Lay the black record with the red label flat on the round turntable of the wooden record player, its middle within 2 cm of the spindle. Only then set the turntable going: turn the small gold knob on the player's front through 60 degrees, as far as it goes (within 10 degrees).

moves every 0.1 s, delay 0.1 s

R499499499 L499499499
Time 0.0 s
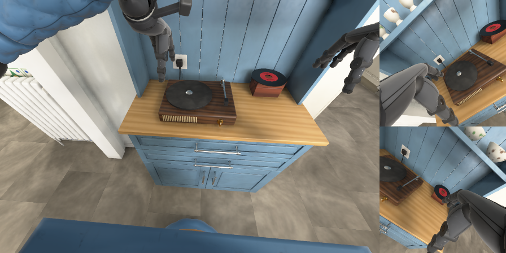C550 R592545334500600500507500600096t517487622i529606624m506607625r482607621e635539260 L482547349500600500493500400096t517513622i529394623m506393625r482393621e406522307

hold
Rr501490501
Rr504458495
Rr505437468
Rr504448448
Rr501476454
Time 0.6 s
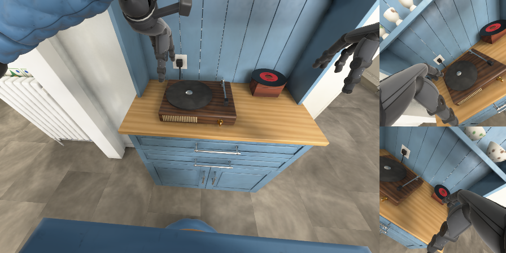C550 R592545334500600500507500600096t517487622i529606624m506607625r486564614e635539260 L482547349500600500493500400096t517513622i529394623m506393625r482393621e406522307

hold
Rr500500492
hold
R499500501502500499500t500506502i499494501m500494500
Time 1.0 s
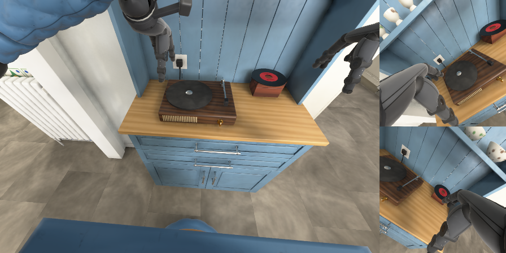C550 R592545334500600500507500600096t517487622i529606624m506607625r487540568e635539260 L482547349500600500493500400096t517513622i529394623m506393625r482393621e406522307

R499504505504501499500t500511502i499489501m500488500
R499509509507501499500t500512502i499489501m500488500
R499512512509502498500t500512500i499488500m500488500
R499514515511502498500t500509500i499488500m500488500
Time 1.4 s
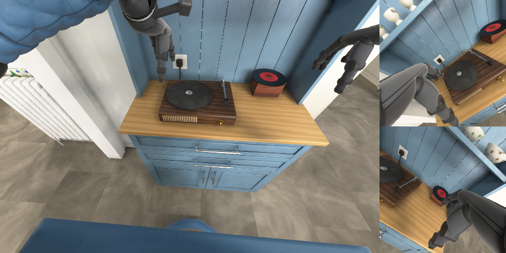C550 R592548337501600506508494600082t517497624i528595625m506597625r487540567e635540259 L482547349500600500493500400096t517513622i529394623m506393625r482393621e406522307

R499516517512502497500t500509500i499489500m500488500
R500517518513503497500t500511500i499489500m500488500
R500517519514503497500t500510500i499488500m500488500
R499518519513502497500t500509500i499488500m500488500
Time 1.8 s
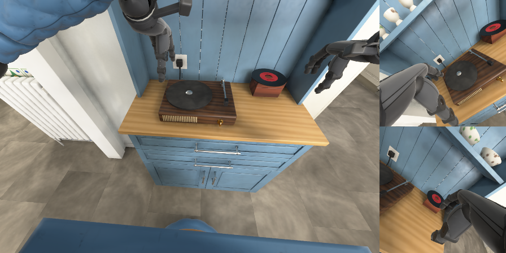C550 R593555345506597523511477597056t517509624i527582625m506582625r487540567e636545257 L482547349500600500493500400096t517513622i529394623m506393625r482393621e406522307

R499518518513502497500t500509500i499489500m500488500
R499518518513503497500t500509500i499494500m500495500
R499517519513503498500i500499500
R499518519514502498500t500506499i500495499m500495499r500501499
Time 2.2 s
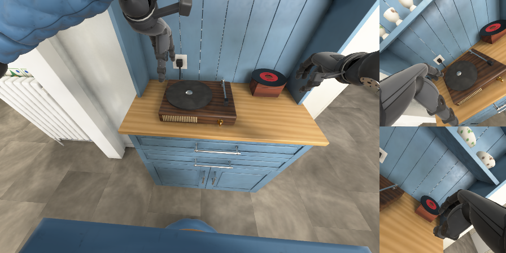C550 R593563355511591541513458590031t517520624i525568625m506568625r487540567e635551256 L482547349500600500493500400096t517513622i529394623m506393625r482393621e406522307

R499519519514502497500t500502500i500499500m500498500r500501500
R500518519513503497500t500505499i500497499m500498499
R500517520513503497500t501513497i500495499m500496498r500500498
R500518519513503497500t500503500i500499500m500499500r500499500e488521508
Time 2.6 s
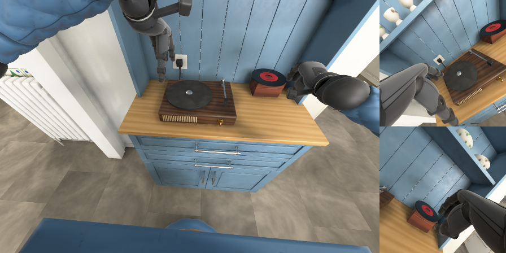C550 R593572365516580558515440579024t517525624i525566625m506566624r487541567e632560257 L482547349500600500493500400096t517513622i529394623m506393625r482393621e406522307

R500519519513503497500t500498501i500502501m500501501
R500518519514503497500r500500501
R499518519514502497500
R499518520513502497500i500501500
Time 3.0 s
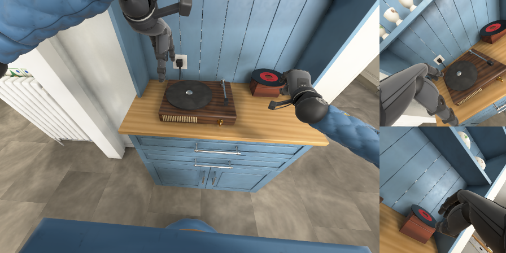C550 R594580374522567571515425565021t517528624i525565625m506566624r487540566e627570260 L482547349500600500493500400096t517513622i529394623m506393625r482393621e406522307

R500518520513503497500
R500518519514503497500e475522513
R500518519513503497500
R499515517512502497500
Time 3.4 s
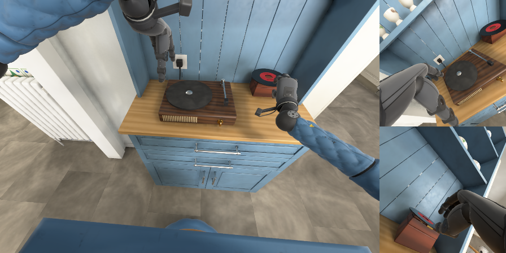C550 R594589384527550582514414548022t517527624i525566625m506566624r487540566e617581264 L482547349500600500493500400096t517513622i529394623m506393625r482393621e406522307

R499513514510502497500
R499511511508502498500
R499507509507501499500
R499503505504501499500
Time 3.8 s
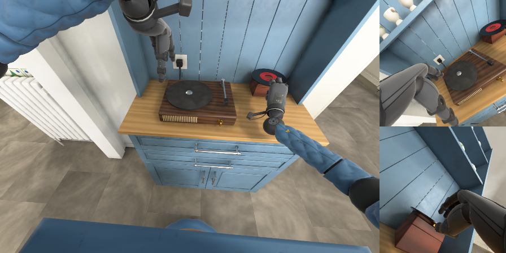C550 R595598392532536588512407534022t517527624i525566625m506566624r487540566e609589270 L483550349500600500493500400096t517513622i529394623m506393625r482393621e408525308

R500500501
hold
hold
hold
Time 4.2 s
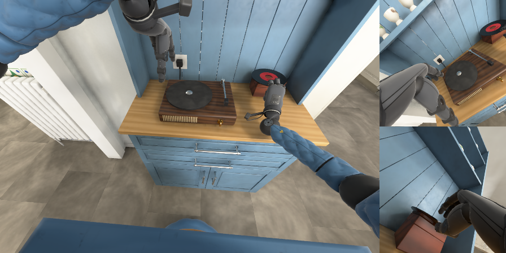C550 R595599393533533589511406531022t517527624i525566625m506566624r487540566e606590272 L483550349500600500493500400096t517513622i529394623m506393625r482393621e408525308

hold
hold
R499497498
R499496498
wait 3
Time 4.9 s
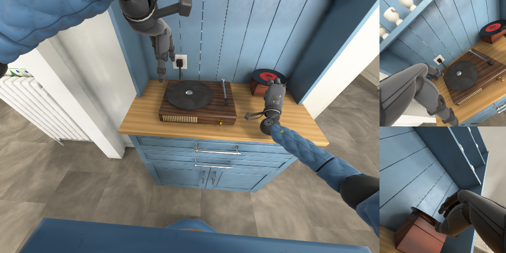C550 R595599393533533589511406531022t517527624i525566625m506566624r487540566e606590272 L483550349500600500493500400096t517513622i529394623m506393625r482393621e408525308

R502499504
R504500510
R504501513501499500500
R504500513
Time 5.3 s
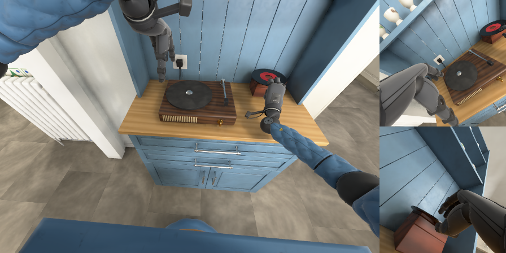C550 R597599396532533589511406531022t517527624i525566625m506566624r487540566e605589274 L483550349500600500493500400096t517513622i529394623m506393625r482393621e408525308

R503499510
R502498507
hold
hold
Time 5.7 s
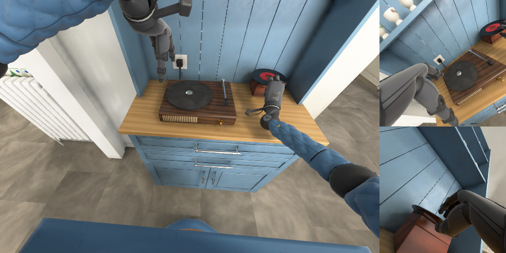C550 R598600401532532589511405530022t517527624i525566625m506566624r487540566e602588278 L483550349500600500493500400096t517513622i529394623m506393625r482393621e408525308

R500498499
hold
hold
Rt500504500i500496500m500497500
Rt500506500i499494500m500495500
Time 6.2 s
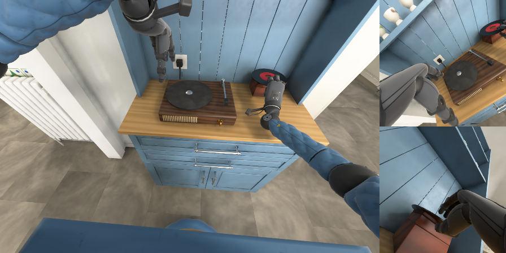C550 R598600401532532589511405530022t517527624i525566625m506566624r487540566e601588278 L483550349500600500493500400096t517513622i529394623m506393625r482393621e408525308

Rt500506500m500495500
Rt500506500i499494500m500495500
Rt500505500i499494500m500495500
Rt500505500i499494500m500495500
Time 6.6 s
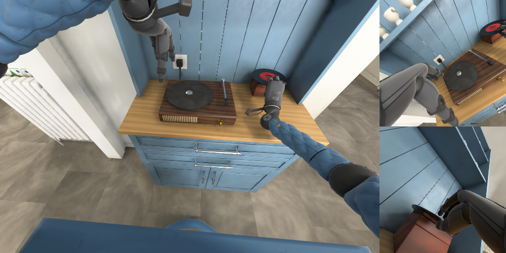C550 R598600401532532589511405530010t517534624i525560625m506561625r487540566e601588278 L483550349500600500493500400096t517513622i529394623m506393625r482393621e408525308

Rt500506500i499493500m500495500
Rt500506500m500495500
Rt500503499i500497499m500499500
Rt501508497i500495498m500498499
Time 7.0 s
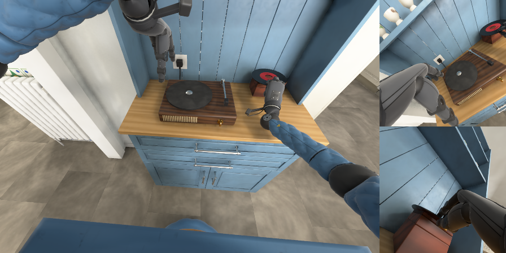C550 R598600401532532589511405530001t517537625i524555626m506555625r487540566e601588278 L483550349500600500493500400096t517513622i529394623m506393625r482393621e408525308

Rt501513495i499493497m500496497r500500497
Rt502516494i499491496m500495496
R499497498m500495497r500500497
R499490497t502514495r500500497
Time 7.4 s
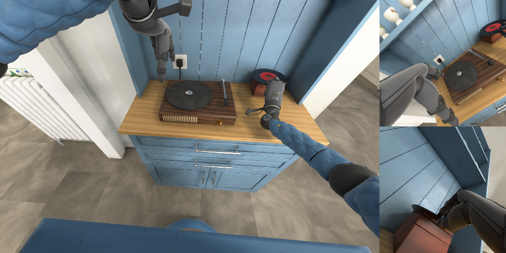C550 R598600401532532589511405530000t517539624i524554625m506555624r487540564e601588278 L483550349500600500493500400096t517513622i529394623m506393625r482393621e408525308

R499482497r500500497
R497473496r500500497
R492466494
R482463491501498500500r500501497
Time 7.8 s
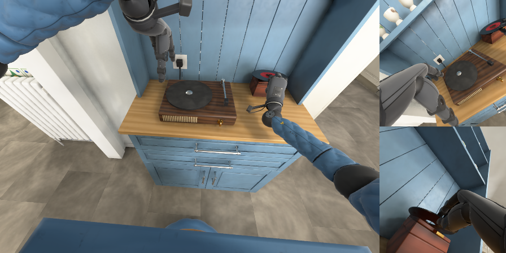C550 R597591400532532589511405530000t517540623i524554625m506555624r487540560e605586276 L483550349500600500493500400096t517513622i529394623m506393625r482393621e408525308

R471464489501496500500e507495500
R462472488502492499500e504496501
R455480488503489499500t502512496m500494497r500501498e499500501
R452486487503489500500e495503502
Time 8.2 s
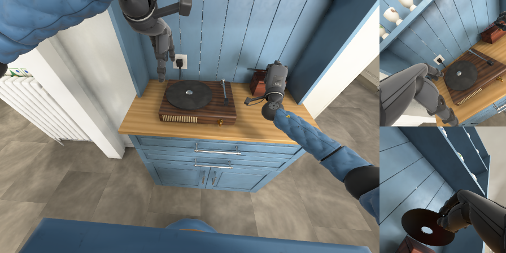C550 R586579396526531591509405530000t517540623i524554625m506555624r487541558e608585275 L483550349500600500493500400096t517513622i529394623m506393625r482393621e408525308

R450490487503490500500e491505504
R450493488503490500500e488506505
R450495488503490500500e486506505
R450497487502491500500e484506506
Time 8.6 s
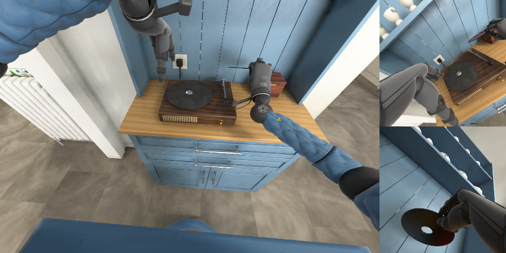C550 R564574391511527596504404527000t517540623i524554625m506555624r487542556e605587276 L483550349500600500493500400096t517513622i529394623m506393625r482393621e408525308

R450498487502491500500e482507507
R450499488502491500500e480507507
R450500488503491500500e479506508
R450501488503490500500e479505508
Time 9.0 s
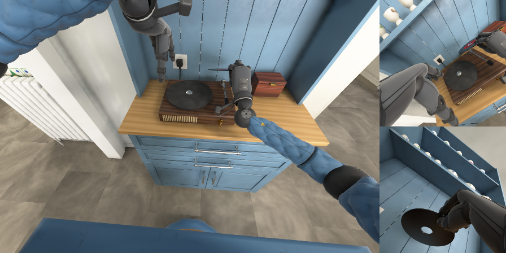C550 R538574386496524597500403524000t517540623i524554625m506555624r486542556e595591279 L483550349500600500493500400096t517513622i529394623m506393625r482393621e408525308

R451503488503489500500e479504507
R452506488503488500500e480503507
R455509489503487500500e482502507
R464512491502489500500e485501505
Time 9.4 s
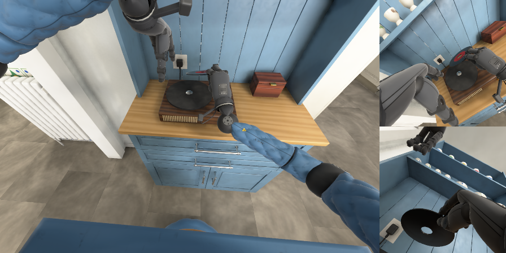C550 R516577381480519596497402519000t517540623i524554625m506555624r487542556e587593282 L483550349500600500493500400096t517513622i529394623m506393625r482393621e408525308

R475515494502492500500
R486517496502495500500
R495516497
R499509498
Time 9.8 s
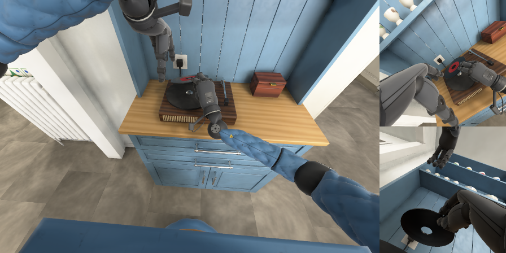C550 R506583379470517594495401516000t517540623i524554625m506555624r487542556e583593282 L483550349500600500493500400096t517513622i529394623m506393625r482393621e408525308

hold
hold
hold
hold
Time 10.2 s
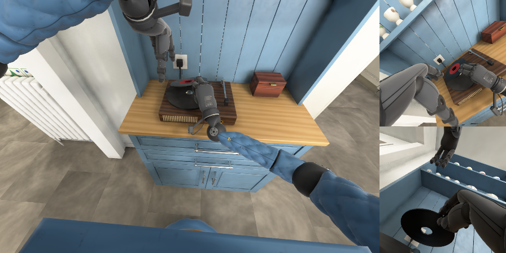C550 R506586379470517594495401516000t517540623i524554625m506555624r487542556e583594282 L483550349500600500493500400096t517513622i529394623m506393625r482393621e408525308

hold
hold
R501499499
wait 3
R501506497
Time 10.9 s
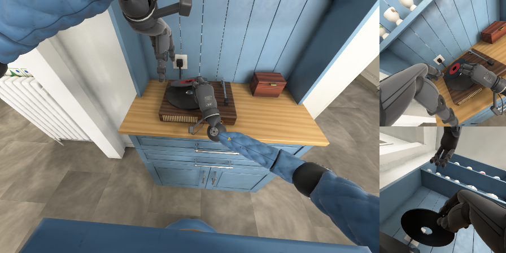C550 R506586379470517594495401516000t517540623i524554625m506555624r487542556e583594282 L483550349500600500493500400096t517513622i529394623m506393625r482393621e408525308

R501513496498500500500
R500513496494500498500t502511497i499490497r500501500
R501508496490500496500
R501506496487500496500
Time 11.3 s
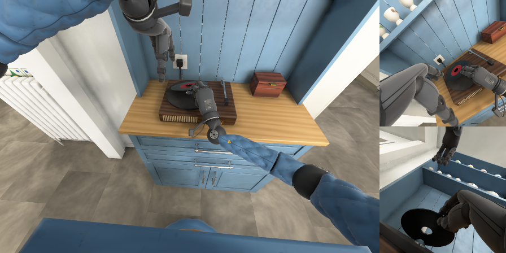C550 R506591378470521593493402520000t517540623i524555625m506555624r486542556e583595281 L483550349500600500493500400096t517513622i529394623m506393625r482393621e408525308

R501506496485500496500
R501507496484500495500e509495502
R501508496484500495500
R500508497486499495500
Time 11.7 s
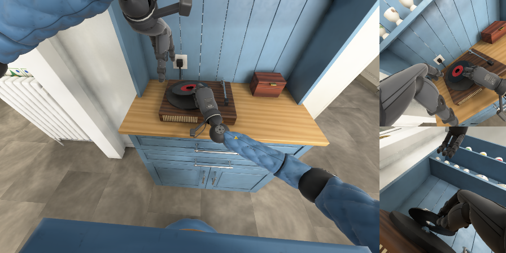C550 R507595377473543586487410541000t517539624i524554626m506554624r486543556e587595279 L483550349500600500493500400096t517513622i529394623m506393625r482393621e408525308

R501507498488499496500t503513495i499491496
R501505498491500497500
R500504498493500498500
Ri499492497m500496499
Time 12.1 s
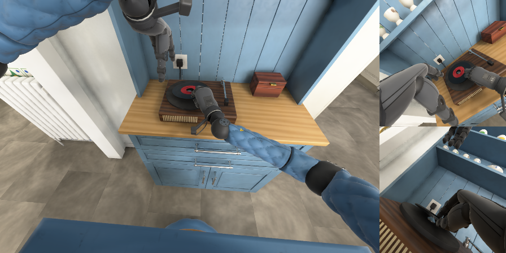C550 R507599376475559577482419556001t517536624i524553625m506554623r486543556e589591282 L483550349500600500493500400096t517513622i529394623m506393625r482393621e408525308

R500500499498500499500
hold
hold
hold
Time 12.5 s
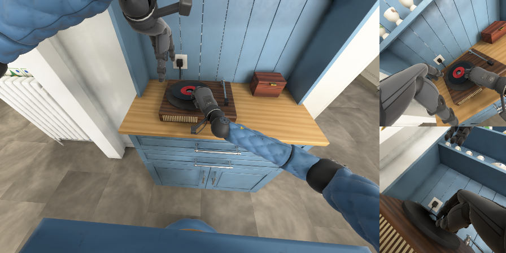C550 R507600376476562575481421559002t517535625i524554625m506555624r486543556e590590283 L484550349500600500493500400096t517513622i529394623m506393625r482393621e408525308

hold
R501499499500500500500t501509497i500496498m500498499
Rt500499500i500499500m500499500
Ri500501500m500501500
R500498499t500499500i500502500m500502500
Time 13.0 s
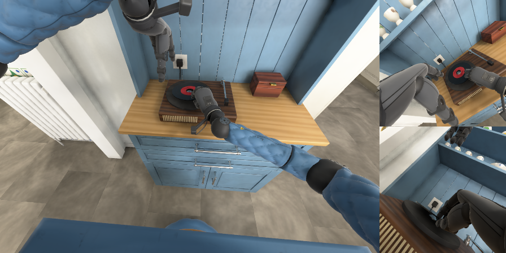C550 R507600376476561575481421558003t517534625i524554625m506554624r486543556e590590283 L484550349500600500493500400096t517513622i529394623m506393625r482393621e408525308

Rt500499500i500503500m500503500
Rt500498500i500503500m500504500
Rt500495499i501508500m500506500r500498504
Rt500497499r500497506
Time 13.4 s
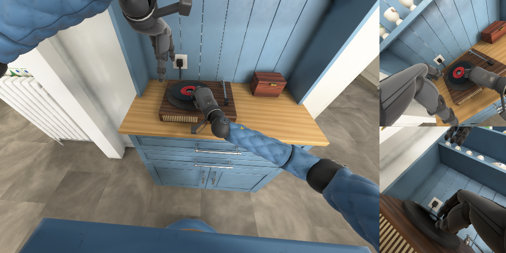C550 R507600376476562575481421559008t517532625i524557625m506557624r486543556e590590283 L483550349500600500493500400096t517513622i529394623m506393625r482393621e408525308

Rt500499499i500505500m500503501r500497507
Rt500501500i500501500r500499506
R500498497t500502500r500500504
R501498496
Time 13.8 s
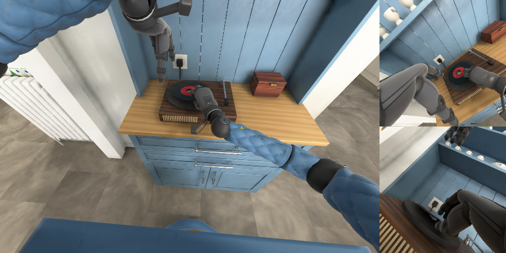C550 R507600376476562575481421559017t517529624i525563625m506562625r487540564e590590283 L483550349500600500493500400096t517513622i529394623m506393625r482393621e408525308

R502499495r500500501
R502499494r500500501
R502498493
R502498492
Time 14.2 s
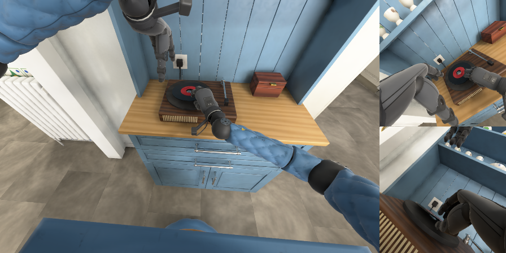C550 R507600374476562575481421559015t517530624i525563625m506562625r487540566e591590282 L483550349500600500493500400096t517513622i529394623m506393625r482393621e408525308

R503497491
R504495489
R504491487e508497498
R504489485e509496498
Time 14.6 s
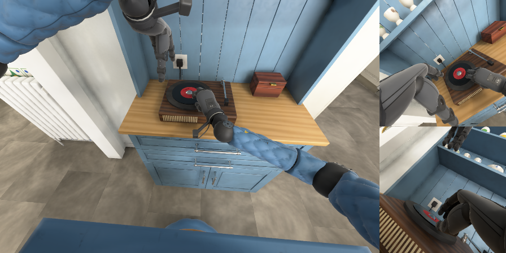C550 R509599370476562575481421559015t517531624i525563625m506562625r487540567e593591280 L483550349500600500493500400096t517513622i529394623m506393625r482393621e408525308

R504491488e507497498
Re502499500
hold
R500498499
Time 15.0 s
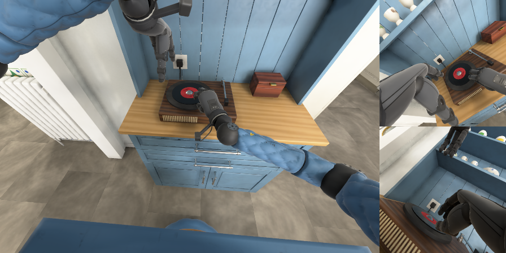C550 R510596366476562575481421559015t517531624i525563625m506562625r487540567e596590280 L484550349500600500493500400096t517513622i529394623m506393625r482393621e408525308

hold
L500498498
hold
R501498498501501501500t500499500i500502500m500502500
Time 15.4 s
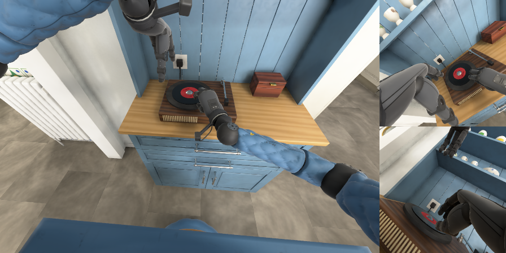C550 R510596366476562575481421559015t517531624i525563625m506562625r487540567e596590280 L483550349500600500493500400096t517513622i529394623m506393625r482393621e408525308

R506496489503502501500t500493500i501507500m500508500
R512495478505503501500t500490500i501510500m500510500
R520502470508504502500e516513474
R526512467511505503500e517517465
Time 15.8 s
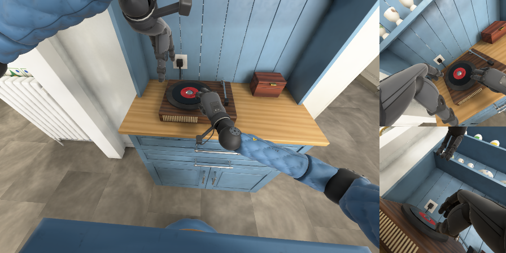C550 R513595361477559578483419556027t517525624i525569625m506569625r487540567e599592276 L483550349500600500493500400096t517513622i529394623m506393625r482393621e408525308

R530522473512506503500e513519463
R529528482512506503500e508516468
R522526490510505503500e503511479
R515519495508504502500
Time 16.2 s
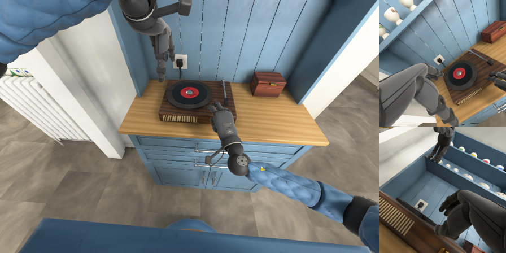C550 R525603351482544588491410543035t517521624i526573625m506572625r487540567e605599261 L483550349500600500493500400096t517513622i529394623m506393625r482393621e408525308

R508510497
hold
hold
hold
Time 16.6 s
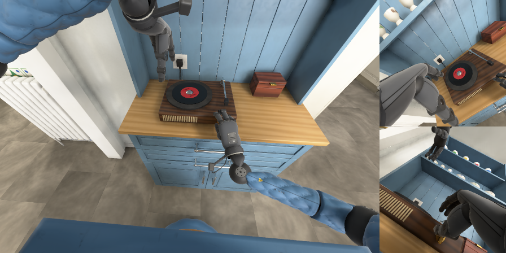C550 R530608350484537592494407537035t517521624i526573625m506572625r487540567e605601257 L483550349500600500493500400096t517513622i529394623m506393625r482393621e408525308

hold
hold
R498498499
hold
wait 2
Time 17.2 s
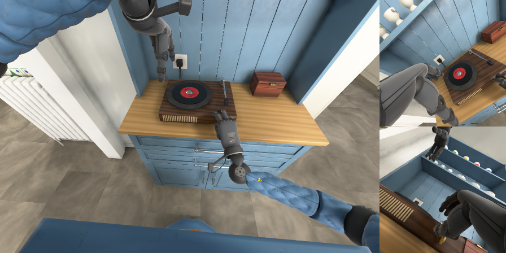C550 R529608350484537591494407537035t517521624i526573625m506572625r487540567e605601257 L483550349500600500493500400096t517513622i529394623m506393625r482393621e408525308

R501499504
R502499508
R504499509500500499500
R505498508
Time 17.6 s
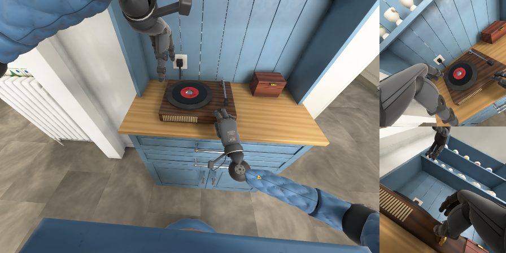C550 R529608352484537591494407537035t517521624i526573625m506572625r487540567e605601258 L483550349500600500493500400096t517513622i529394623m506393625r482393621e408525308

R507497505
R508496501
R508496499
R508496499
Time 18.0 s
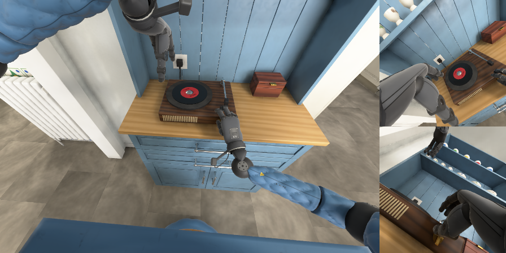C550 R532607354484537591494407537036t519520624i526573625m506572625r487540567e606600259 L483550349500600500493500400096t517513622i529394623m506393625r482393621e408525308

R508496499t497501500
R508498499t496501499
R506500499
R505500499
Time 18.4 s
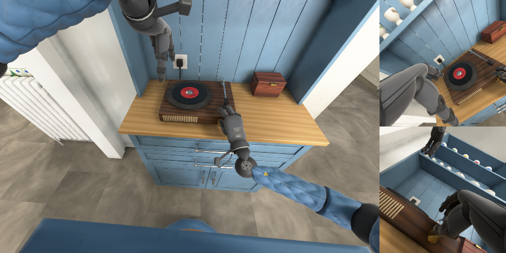C550 R535607354484537591494407537034t518522624i526573625m506572625r487540567e608599258 L483550349500600500493500400096t517513622i529394623m506393625r482393621e408525308

R503500499t497499500
Rt497497500
hold
Rt498495501
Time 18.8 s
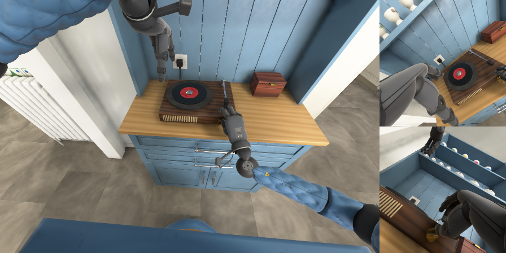C550 R536607354484537591494407537032t516524623i526573625m506572625r487540567e609598258 L483550349500600500493500400096t517513622i529394623m506393625r482393621e408525308

hold
Rt499494501
Rt499494500
Rt499493500
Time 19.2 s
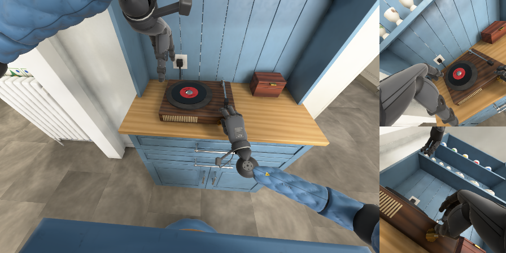C550 R536607354484537591494407537032t516524623i526573625m506572625r487540567e609598258 L483550349500600500493500400096t517513622i529394623m506393625r482393621e408525308

R500498495
R498494489t499492501
R503488482
R512482476e519489489
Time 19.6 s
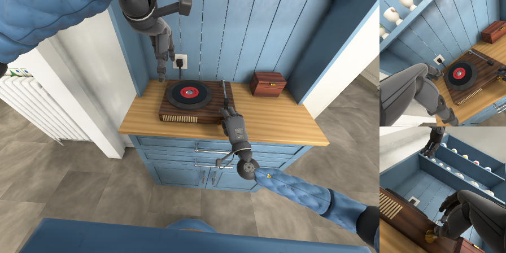C550 R536605351484538591494407537038t515518624i526573625m506572625r487540567e610598256 L483550349500600500493500400096t517513622i529394623m506393625r482393621e408525308

R522478477t501502500e527482487
R529477482t502504500e530477485
R531478488t501505500 L500499499
R527481493
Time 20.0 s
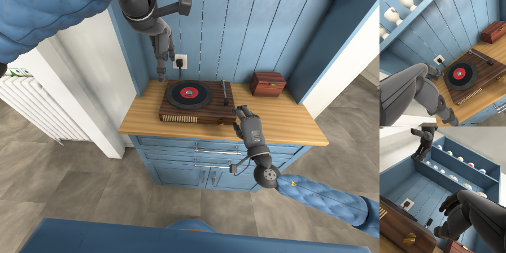C550 R546596343484538591493407537037t516519624i526573625m506572625r487540567e621591250 L483550349500600500493500400096t517513622i529394623m506393625r482393621e408525308

R517488497
R506494499
R500497499
hold
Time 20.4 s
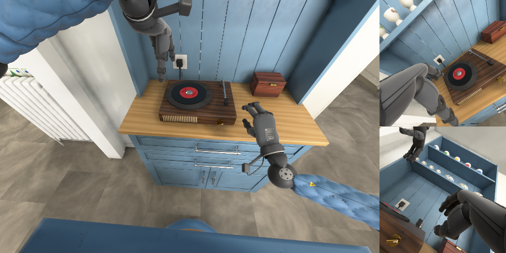C550 R551589341484537591494407537035t516521624i526573625m506572625r487540567e626582246 L482547349500600500493500400096t517513622i529394623m506393625r482393621e406522308

hold
hold
hold
hold
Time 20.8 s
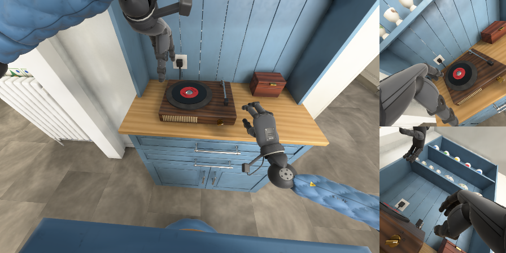C550 R551589341484537591494407537035t516521624i526573625m506572625r487540567e626582246 L482547349500600500493500400096t517513622i529394623m506393625r482393621e406522307

hold
hold
hold
hold
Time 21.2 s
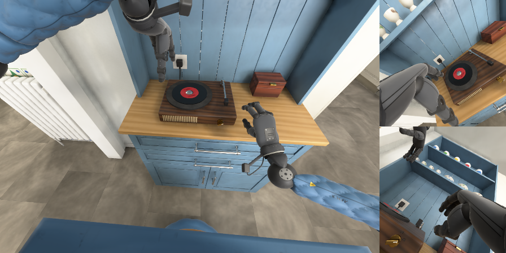C550 R553592342484537591494407537035t516521624i526573625m506572625r487540567e627585247 L483550349500600500493500400096t517513622i529394623m506393625r482393621e408525308

hold
hold
hold
hold
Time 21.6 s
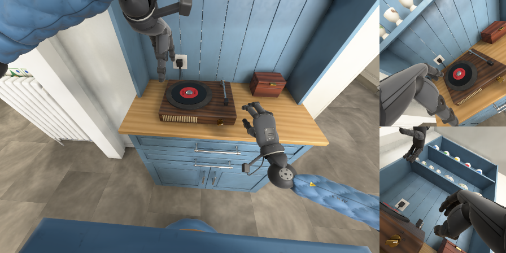C550 R553592342484537591494407537035t516521624i526573625m506572625r487540567e627585247 L483550349500600500493500400096t517513622i529394623m506393625r482393621e408525308

hold
hold
hold
hold
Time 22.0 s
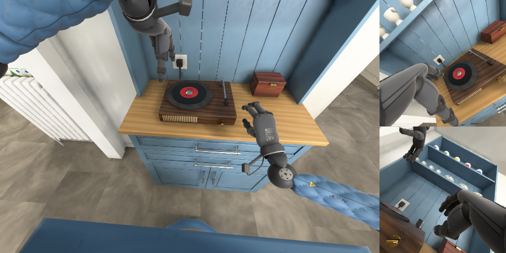C550 R553592342484537591494407537035t516521624i526573625m506572625r487540567e627585247 L483550349500600500493500400096t517513622i529394623m506393625r482393621e408525308

hold
hold
hold
hold
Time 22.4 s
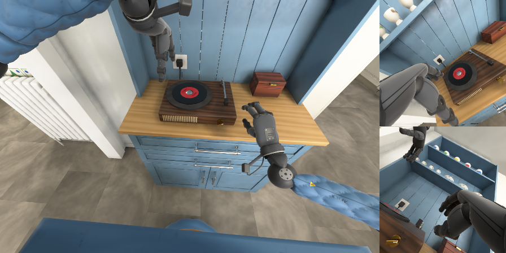C550 R553592342484537591494407537035t516521624i526573625m506572625r487540567e627585247 L483550349500600500493500400096t517513622i529394623m506393625r482393621e408525308

hold
hold
hold
hold
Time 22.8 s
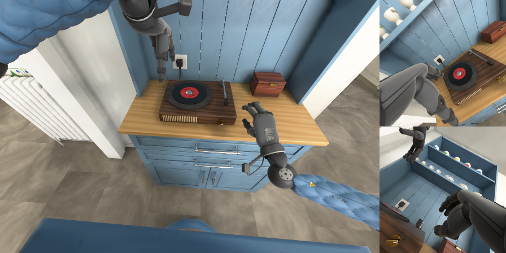C550 R553592342484537591494407537035t516521624i526573625m506572625r487540567e627585247 L483550349500600500493500400096t517513622i529394623m506393625r482393621e408525308

done
